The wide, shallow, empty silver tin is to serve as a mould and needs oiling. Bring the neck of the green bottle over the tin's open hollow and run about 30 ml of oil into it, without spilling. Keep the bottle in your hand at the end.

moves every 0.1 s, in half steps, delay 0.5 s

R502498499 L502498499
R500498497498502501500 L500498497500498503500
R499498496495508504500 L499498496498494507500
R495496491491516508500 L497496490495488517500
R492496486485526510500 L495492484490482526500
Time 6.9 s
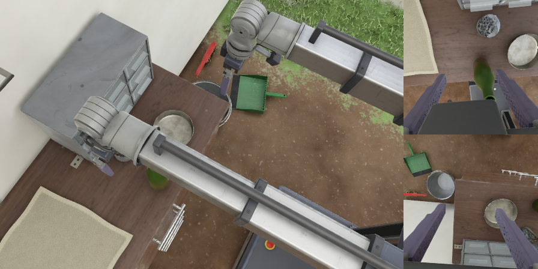C570 R531702361500600500452500412080e554639350 L462702305500600500548500588080e484639293

R486492480477538513500 L495484478490476539500
R481486477469548515500 L494474477491472549500
R477480475464554516500 L498462478493472555500
R476472476461558516500 L503452482498476555500
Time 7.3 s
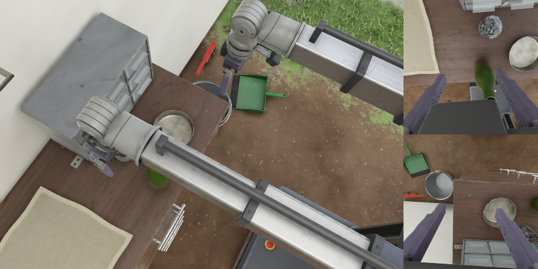C570 R531702361498600498449497414080e554639350 L462702305497600499545502589080e485639293

R474466477457558514500 L511446488503480554500
R475460482454556514500 L518440493506486552500
R473454486453554512500 L526438500509492549500
R474450490451554509500 L534438504511496545500
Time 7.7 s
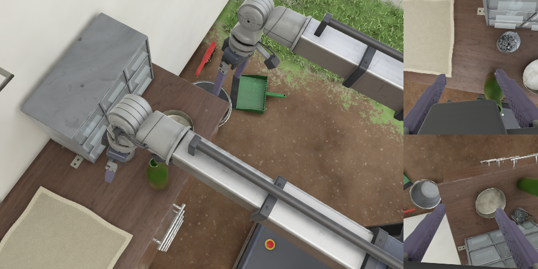C570 R528700357487598482428478434080e557639354 L460698301470595490526519595080e498639294

R477444493449552507500 L541438506513500541500
R478438498447550507500 L548440508513504538500
R481434502445548506500 L556442509515506534500
R483430508443546505500 L560444511514508530500
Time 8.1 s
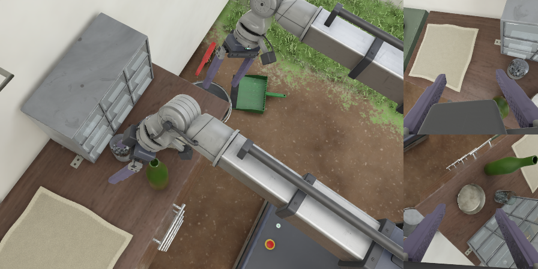C570 R522693353466587464413457477080e563639360 L463688299439578486506522597080e518639293

R484426513441542504500 L564448510514510527500
R488422517438540503500 L569454509512512524500
R491422520438536503500 L572458506511512520500
R495424522444532504500 L569464503511512517500
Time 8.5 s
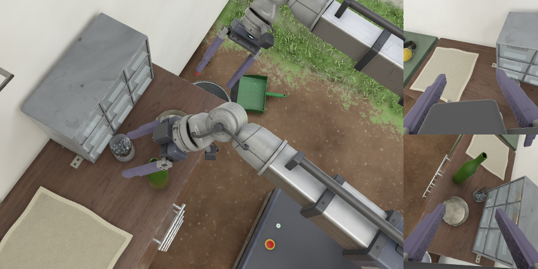C570 R517682352447569451416453526080e569639366 L471676300420559492501514599080e539639289

R498434522451526503500 L560472501510512512500
R501444520458520503500 L550478498508510509500
R501458517468514502500 L534484498503506507500
R502472512481508502500 L523490500503504503500
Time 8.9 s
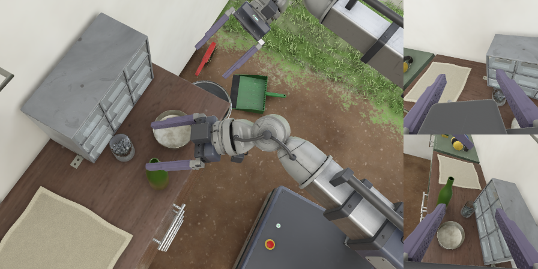C570 R514668355430546445430471566080e576639372 L485666302410544503506506600080e557639283

R501484504491504502500 L513496500
hold
L500498497500500500500
R499498498500500500500
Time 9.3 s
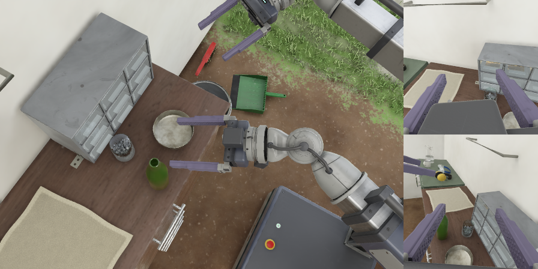C570 R514656359420527446443495582080e581639375 L497661303407535512513500599080e570639277

hold
hold
hold
hold
R500498497
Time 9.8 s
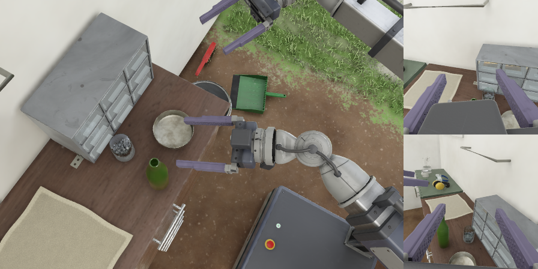C570 R514653361418522447446500584080e583639376 L499660303407534514515500599080e574639275

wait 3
R500500500 L499500498
R500506500e498508501 L500506497e500508500
R502514499e498516501 L502514499e500516500
R500524497e500526500 L500524500e500526500
R499530498e498534501 L500530500e500534500
R499538498e498540501 L499538498e500540500
R500546500e498542501 L500546497e500542500
R502554499e498546501 L500554500e498546501
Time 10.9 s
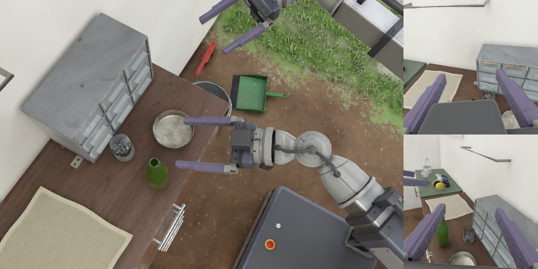C570 R514654361418523447446500584080e583639376 L499661302407534514515500599080e573639275

R502556499e498548501 L500556500e498548501
R500554500e498548501 L500554500e498548501
R499552498e498546501 L500552497e500546500
R499552498e498546501 L500552497e500546500
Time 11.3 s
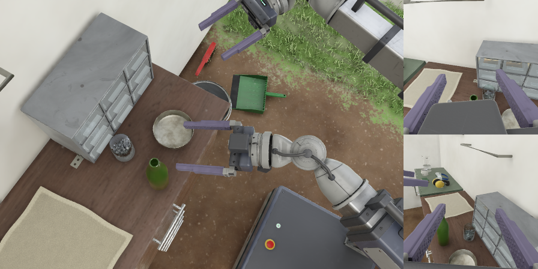C570 R514660360418522447446500584080e583646376 L499667303407534514515500599080e574646275

R500550497e500548500 L502550499e500548500
R502548499e500548500 L500550500e500548500
R502552499e498548501 L500552500e498548501
R500554500e498548501 L500554500e498548501
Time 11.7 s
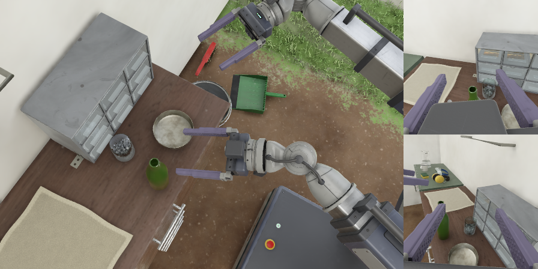C570 R514671360419524447446500584080e583655376 L499678303408535514515500599080e573655275

R500552500e498546501 L502552499e500546500
R500548500e498548501 L502548499e500548500
R500548500e498548501 L499548498e500548500
R499550498e498548501 L499550498e498548501
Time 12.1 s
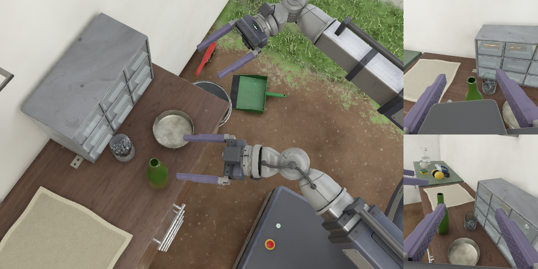C570 R514681360419524447446500584080e583665375 L499688303408536514515500599080e573665275

R500552497e500548500 L499552498e498548501
R500550497e500546500 L502552499e500546500
R502550499e498546501 L502550499e500546500
R500550500e498546501 L500550500e500546500
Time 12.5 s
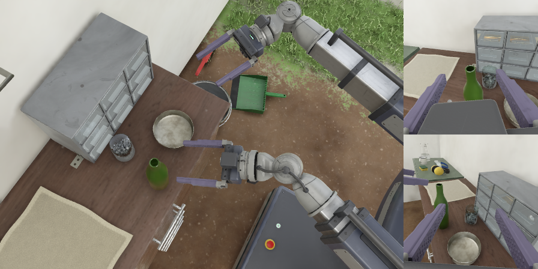C570 R514691360419524447446500584080e583675376 L499698303408536514515500599080e573675275

R500552500e498548501 L500552500e498548501
R500550500e498546501 L500550500e500546500
R500552500e498546501 L502552499e500546500
R500552500e498548501 L500552500e500548500
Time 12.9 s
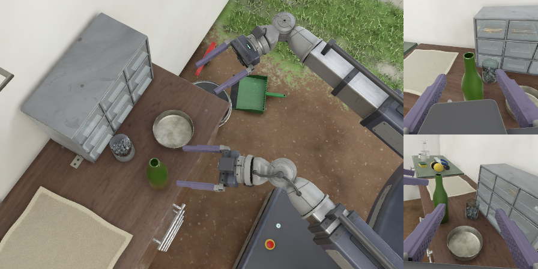C570 R514701360419524447446500584080e583686375 L499708302408536514515500599080e573686275

R500550497e498546501 L499550498e500546500
R500548497e500548500 L499548498e500548500
R500550500e498546501 L502550499e500546500
R500550500e498546501 L502550499e500546500
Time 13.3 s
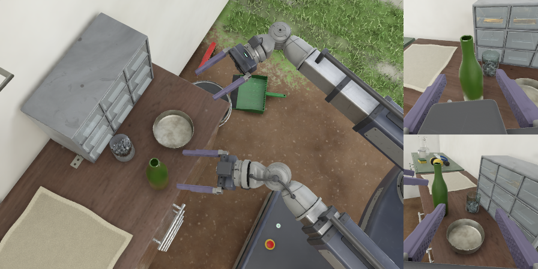C570 R514711360419524447446500584080e583695376 L499718303408536514515500599080e573695275

R500548500e498546501 L500550500e500546500
R500544497e500548500 L499546498e500548500
R500538500e501546502 L500538500e502546499
R500530500e501536502 L502528499e502536499
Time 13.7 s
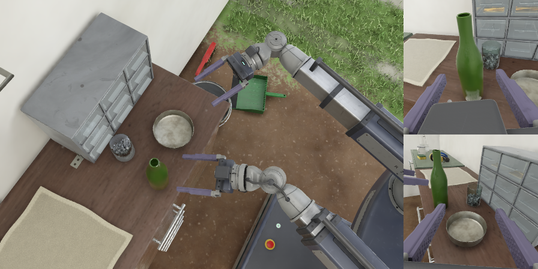C570 R514721360419524447446500584080e583706375 L499728302408536514515500599080e573706275

R500520500e500524503 L500518500e502524499
R500508497e500512500 L499510498e500512500
hold
hold
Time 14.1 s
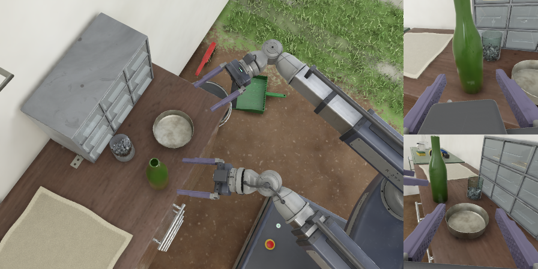C570 R514730360418523447446500584080e583715376 L499738303407535514515500599080e573715275

R500498500
hold
hold
L490498500
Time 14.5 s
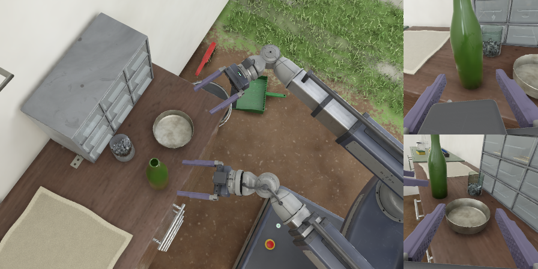C570 R514735360418522447446500584080e583721376 L499743303407534514515500599080e574721275

L477498500500504500500
L456498502500512500500
L438498503500518500500
L428498507500522500500
L428498512500522500500
L437498515500516500500
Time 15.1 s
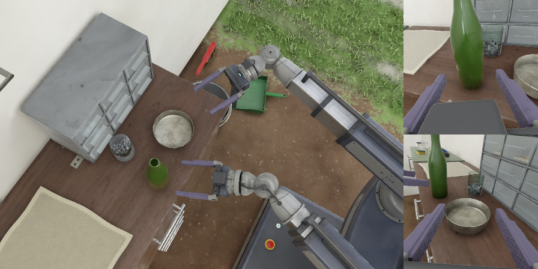C570 R514735360418522447446500584080e583721376 L497743303407534514515500599080e573721275

L450498515500508500500
L468498511
L481496508
L493498503
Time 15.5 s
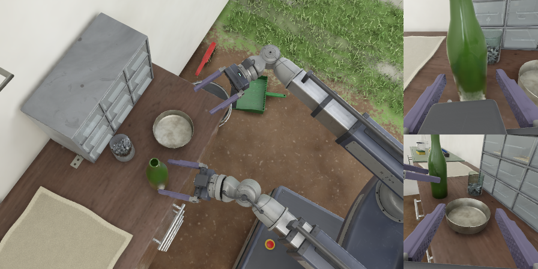C570 R514735360418522447446500584080e583721376 L485743304410534526528500596080e563721272

L497498500
L499498498500500500460
L502498499500500500460
L502498499500500500460
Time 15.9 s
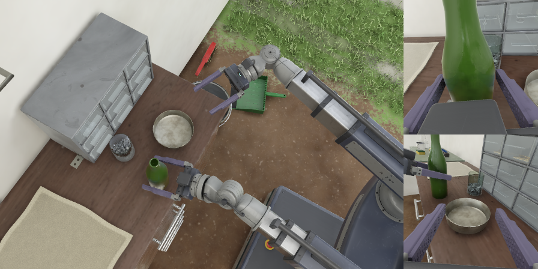C570 R514735360418522447446500584080e583721376 L476743307411534531533500594080e552721272

hold
hold
L500498500500500500460
L500498500500500500460
L500498500500500500490
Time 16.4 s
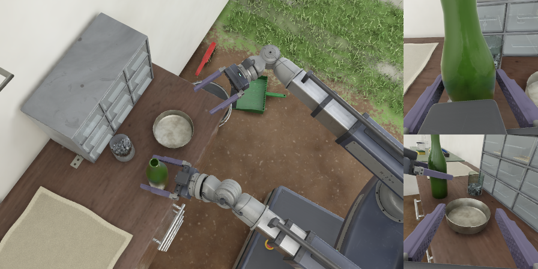C570 R514735360418522447446500584080e583721376 L475743307411534531533500594080e550721273

L500498500500500500490
L500498500500500500490
hold
hold
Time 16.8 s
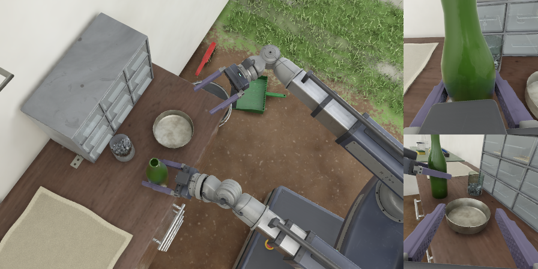C570 R514735360418522447446500584080e583721376 L475743307411534531533500594061e551721273

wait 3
R500494500 L500494500
R500480500e500482500 L500480500e500482500
R502462499e500466500 L500462500e500466500
R502448499e501456502 L502446499e502456499
R502442499e501452502 L503440497e504452499
R502444499e500452500 L502444499e503452497
R502456499e500456500 L502454499e500456500
R502474499e498472501 L502472499e498472501
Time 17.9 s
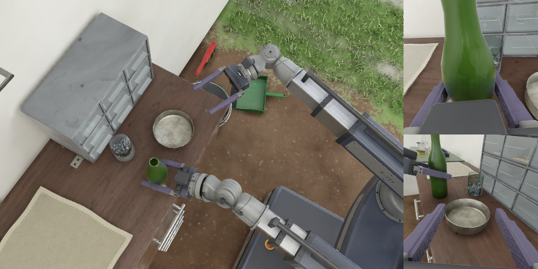C570 R514734361418522447446500584080e583720376 L475742307411534531533500594061e550720273

hold
hold
hold
hold
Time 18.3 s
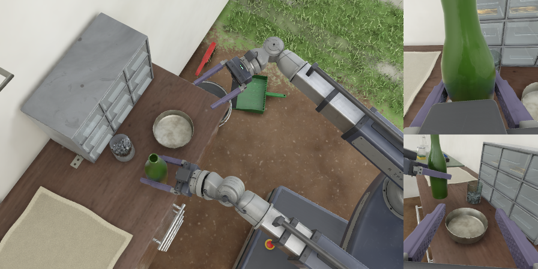C570 R514724360418522447446500584080e583710376 L475731307411533531533500594061e551710273

L500498497498500501500
L499498496494500502500
L498498491488500504500
L499496493482500507500
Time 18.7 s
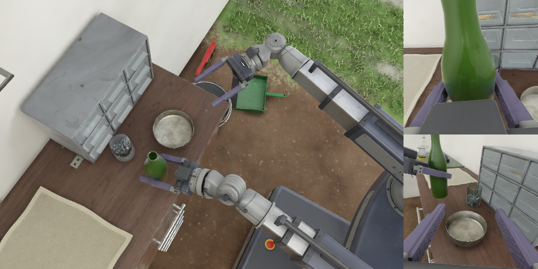C570 R514721360418523447446500584080e583706376 L475728307411534531533500594061e551706273

L500496500476500509500
L500496510472502510500
L500496523468504511500
L501496530466506509500
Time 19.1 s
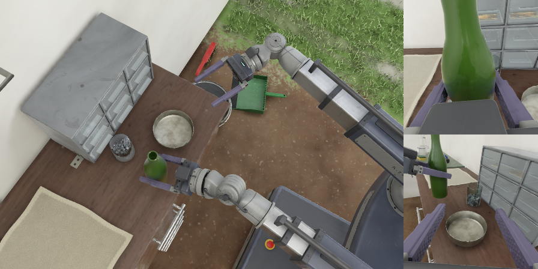C570 R514721360418523447446500584080e583707376 L475728306411534530533502594061e551707273

L503498539466508509500
L503500539465510508500
L505504537465512505500
L507506531467514504500
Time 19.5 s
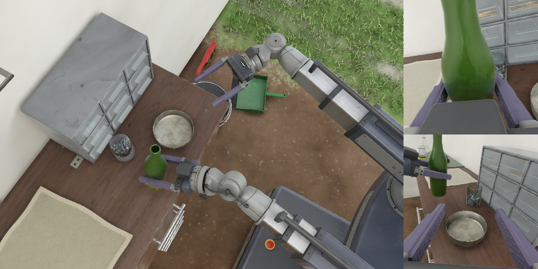C570 R514721360418523447446500584080e583707376 L474728307409534525533519593061e551707275

L509512524467516501500
L510516515466516499500
L507520505466516496500
L506522498468516495500
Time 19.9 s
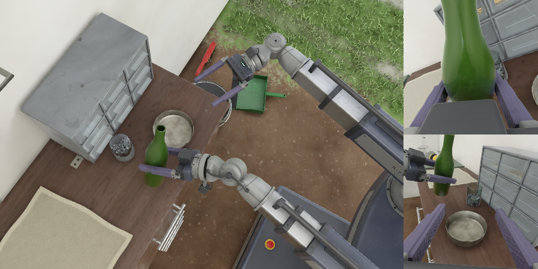C570 R514721360418523447446500584080e583707376 L475728314408534522535543583061e551707283

L501526489467518494500
L499528486468516492500
L497530484467516491500
L500532484468514490500
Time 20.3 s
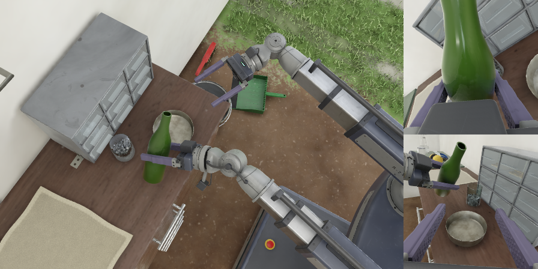C570 R514721360418523447446500584080e583707376 L476730319410538523543561567061e550707288

L500530484468512490500
L499528486471510490500
L498524488474510490500
L501522489475508492500
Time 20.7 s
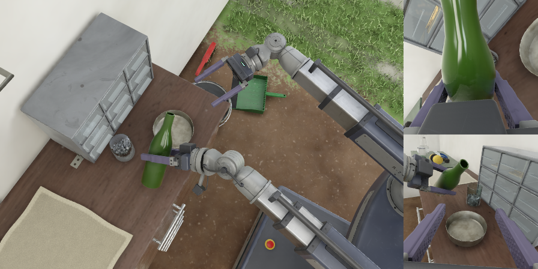C570 R514721360418523447446500584080e583707376 L476736318415547523552572546061e548707286

L502520490477508490500
L501516492478506492500
L501512492479504494500
L502510493482504494500
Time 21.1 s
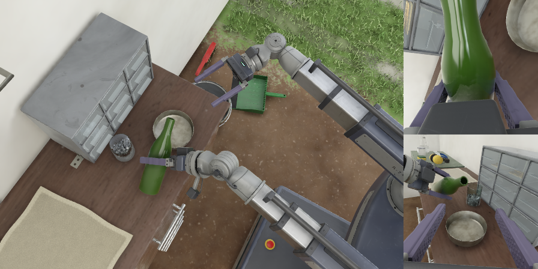C570 R514721360418523447446500584080e583707376 L476742315420557520560576524061e545707286

L502510493483504495500
L501508494483502495500
L501506494485502497500
L501504494487502497500
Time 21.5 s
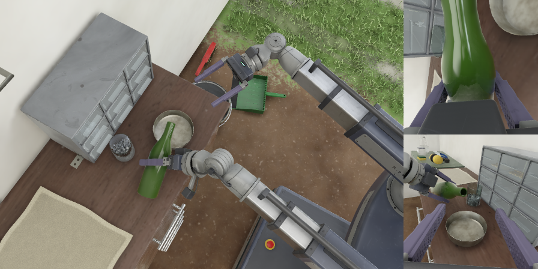C570 R514721360418523447446500584080e583707376 L476747313425564514566575509061e542707288

L501502494487502497500
L502500496487500497500
L500500497489500499500
L502498496489500499500
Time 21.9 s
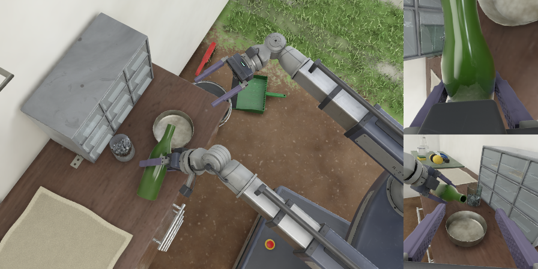C570 R514721360418523447446500584080e583707376 L476750312427568508568573498061e540707291

L502498496490500500500
L502496496490500500500
L500496497490500500500
L502496499493500501500
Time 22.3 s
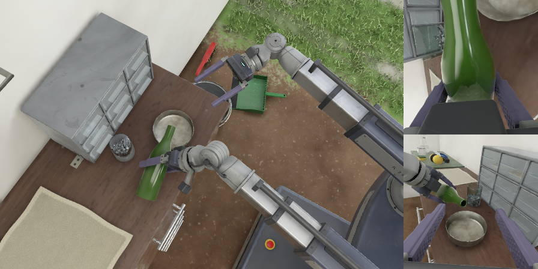C570 R514721360418523447446500584080e583707376 L476751311429570502570571491061e539707293

L502496499493500501500
L502494499493500501500
L502494499493500501500
L500494497494500502500
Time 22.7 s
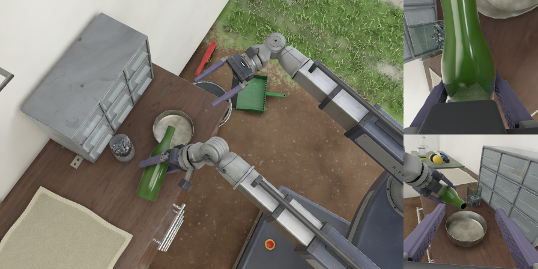C570 R514721360418523447446500584080e583707376 L476751311429570497570570486061e539707296

L500494497494500502500
hold
L502496499
hold
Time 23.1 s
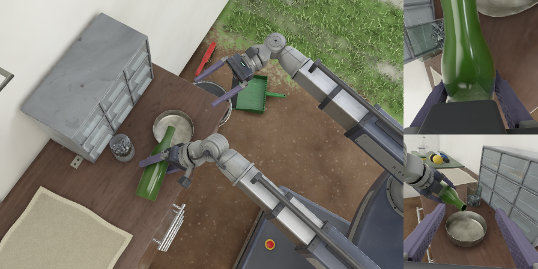C570 R514721360418523447446500584080e583707376 L475750311429570493570569482061e539707298

hold
hold
L502496499497500500500
L502494499496500501500
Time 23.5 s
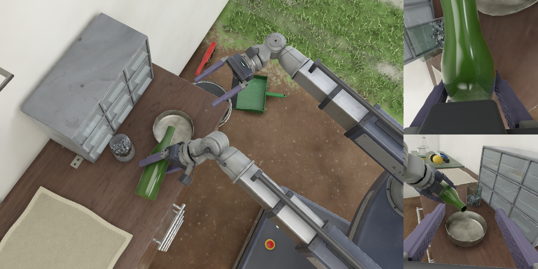C570 R514721360418523447446500584080e583707376 L475750311428569491569569479061e539707299

L502494499496500501500
L502492499494500502500
L502492499494500502500
L502492499494500502500
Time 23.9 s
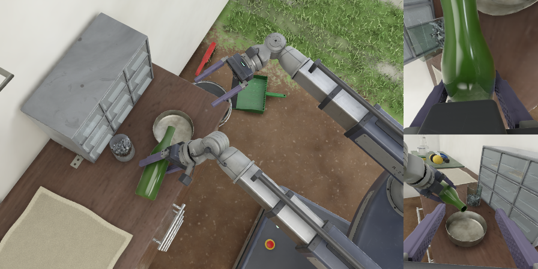C570 R514721360418523447446500584080e583707376 L475750311428569491569569479061e539707299

L502492499494500502500
L502492499494500502500
L502492499494500502500
L502492499494500502500
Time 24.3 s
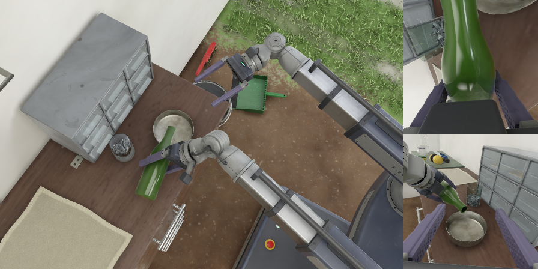C570 R514721360418523447446500584080e583707376 L475749310427568488568569477061e539707300

hold
hold
hold
hold
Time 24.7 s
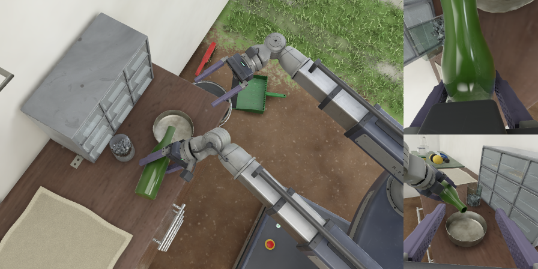C570 R514721360418523447446500584080e583707376 L475748310426566486567569474061e539707302

hold
hold
hold
L502496499498500501500
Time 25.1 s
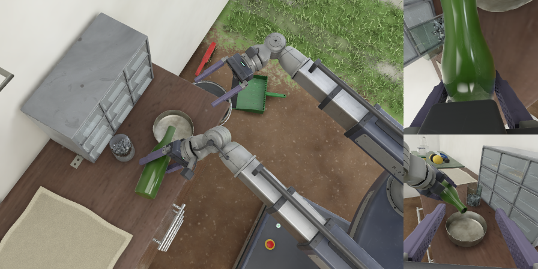C570 R514721360418523447446500584080e583707376 L475747310426565484566569472061e540707303

hold
hold
hold
hold
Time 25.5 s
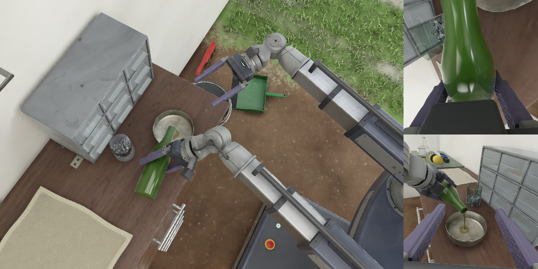C570 R514721360418523447446500584080e583707376 L475747310426565484567569472061e540707303

hold
hold
hold
hold
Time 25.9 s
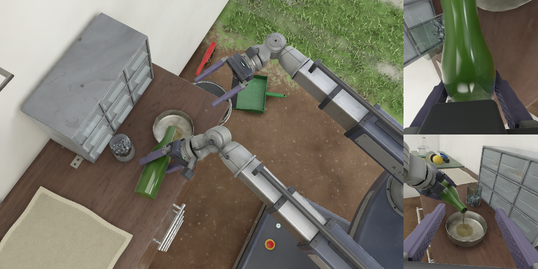C570 R514721360418523447446500584080e583707376 L475747310425565483566569472061e540707303

hold
hold
hold
hold
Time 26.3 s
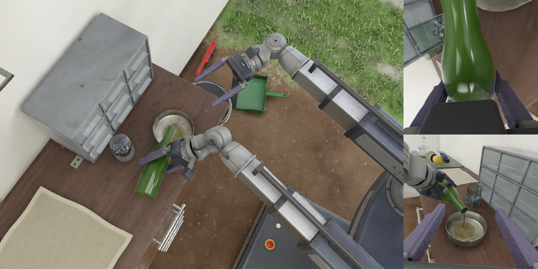C570 R514721360418523447446500584080e583707376 L475747310425565483566569472061e540707303

hold
hold
hold
hold
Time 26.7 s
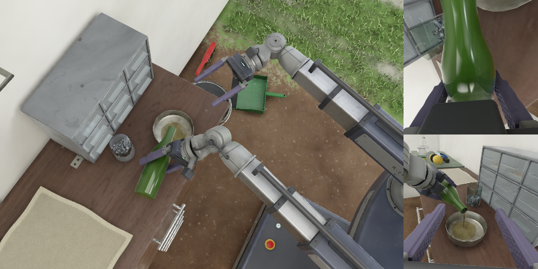C570 R514721360418523447446500584080e583707376 L475747310425565483566569472061e540707303

hold
hold
hold
hold
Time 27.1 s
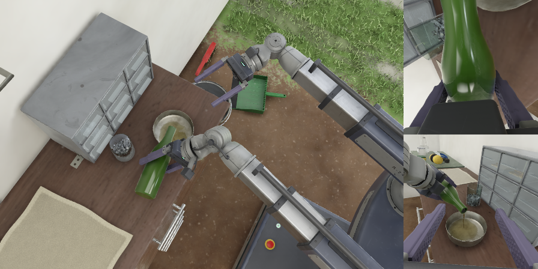C570 R514721360418523447446500584080e583707376 L475747310425565483566569472061e540707303

hold
hold
hold
hold
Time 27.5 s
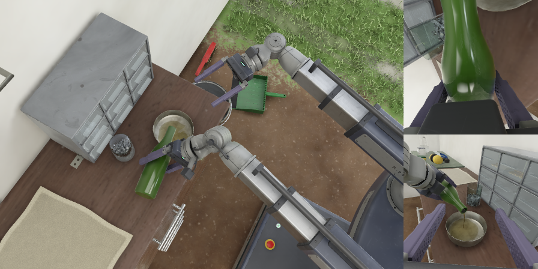C570 R514721360418523447446500584080e583707376 L475747310425565483566569472061e540707303

hold
hold
hold
hold
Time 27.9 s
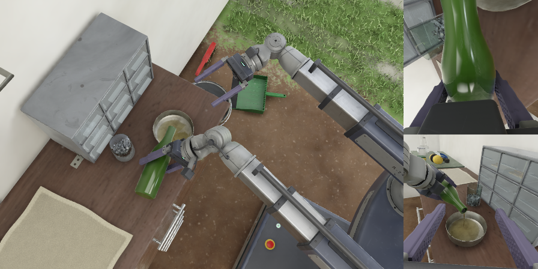C570 R514721360418523447446500584080e583707376 L475747310425565483566569472061e540707303

L502502499506500498500
L502508499512500496500
L500514500521500494500
L503514503529502492500
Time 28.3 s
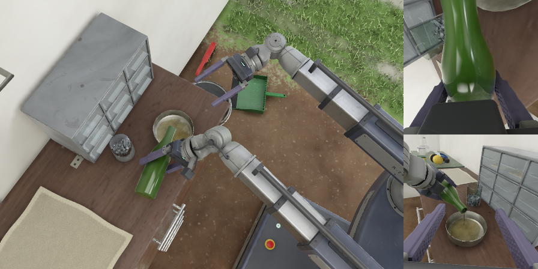C570 R514721360418523447446500584080e583707376 L475747310425565483566569472061e540707303

L504508505536500497500
L502498506538498500500
L502488509539496504500
L500478510538494508500
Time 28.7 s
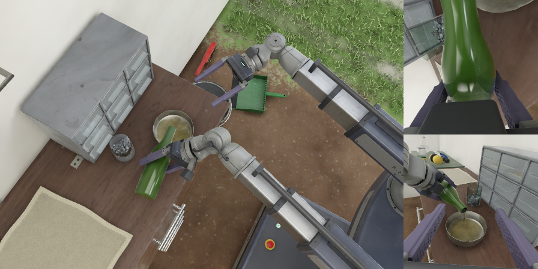C570 R514721360418523447446500584080e583707376 L476748310426566486567569475061e540707301

L502470509537492511500
L502466512536492512500
L503462510536490512500
L502460512534488514500
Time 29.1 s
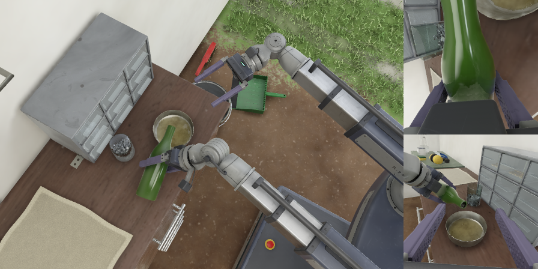C570 R514721360418523447446500584080e583707376 L476750311428570502569572491061e539707294

L503460513534486514500
L503460513533484512500
L504460512534484511500
L504462512536482510500
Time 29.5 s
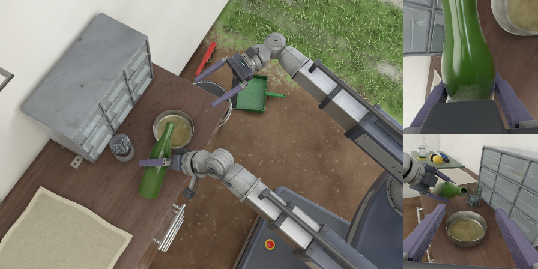C570 R514721360418523447446500584080e583707376 L476746314423562516564575515061e543707287

L506464513535482508500
L507468518533482506500
L507472518534482504500
L507476518535482502500
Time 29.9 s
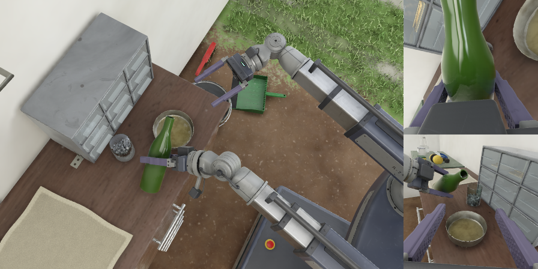C570 R514721360418523447446500584080e583707376 L476738316416550522555574539061e547707286

L509480521536482500500
L510484525537484498500
L510490528537486495500
L511494530536488494500
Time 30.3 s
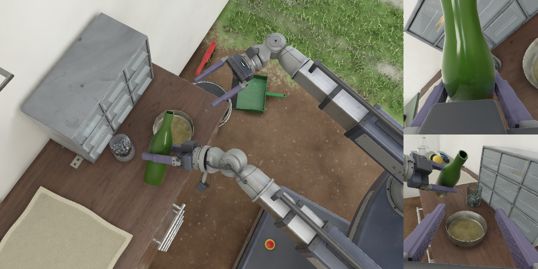C570 R514721360418523447446500584080e583707376 L477732320411540522544565562061e551707288

L512498531537490491500
L514500533535494490500
L512500531531496490500
L511500530529498492500
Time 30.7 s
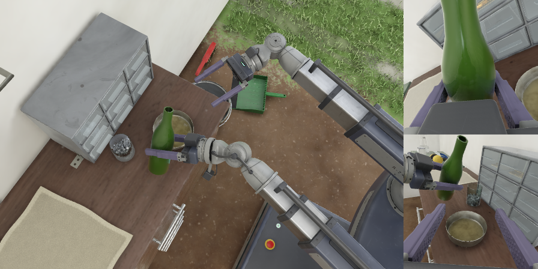C570 R514721360418523447446500584080e583707376 L478728324408534520535546581061e553707293

L509500524523498494500
L508498519518500493500
L506498513512500496500
L503498507507500497500
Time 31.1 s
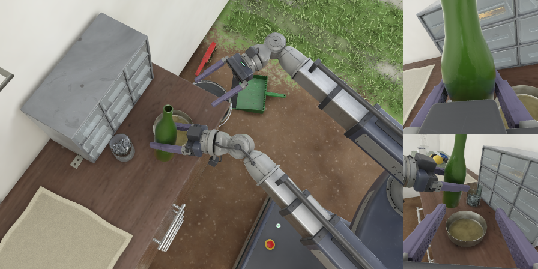C570 R514721360418523447446500584080e583707376 L481728331409534523531522593061e554707298

hold
hold
L502496499
L502496499500500500500
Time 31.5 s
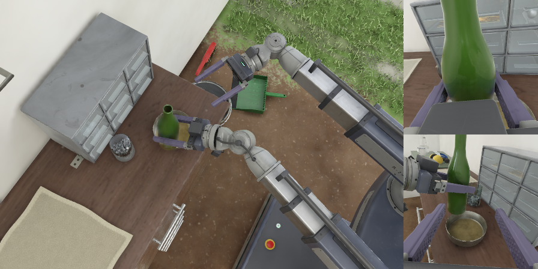C570 R514721360418523447446500584080e583707376 L482728336410534527530504595061e555707300

hold
hold
hold
hold
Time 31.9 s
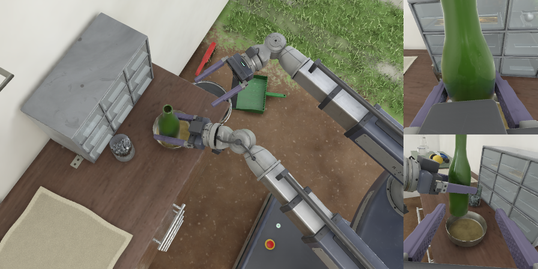C570 R514721360418523447446500584080e583707376 L483728337410534528530500595061e555707300

hold
hold
hold
hold
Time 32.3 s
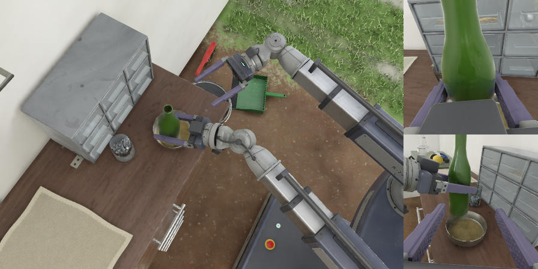C570 R514721360418523447446500584080e583707376 L483728337410534528530500595061e555707300

hold
hold
hold
hold
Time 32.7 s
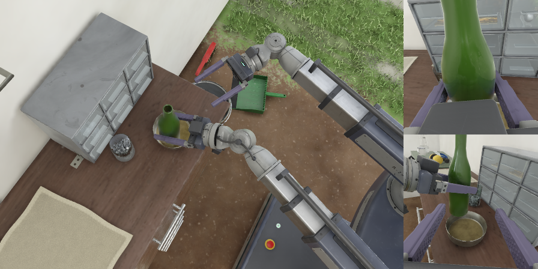C570 R514721360418523447446500584080e583707376 L483728337410534528530500595061e555707300

hold
hold
hold
hold
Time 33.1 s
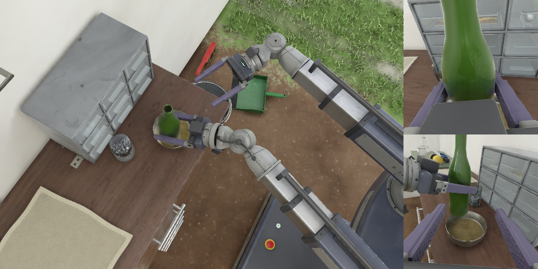C570 R514721360418523447446500584080e583707376 L483728337410534528530500595061e555707300

hold
hold
hold
hold
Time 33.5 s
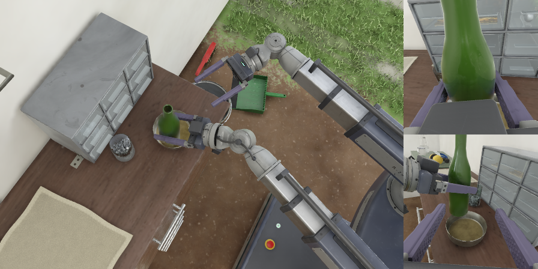C570 R514721360418523447446500584080e583707376 L483728337410534528530500595061e555707300

hold
hold
hold
hold
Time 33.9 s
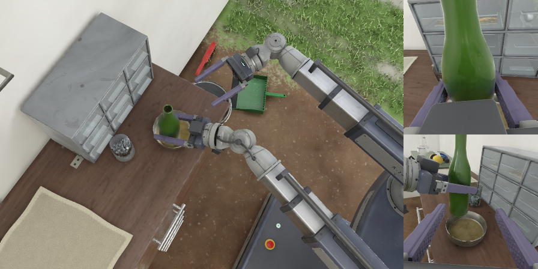C570 R514721360418523447446500584080e583707376 L483728337410534528530500595061e555707300

done
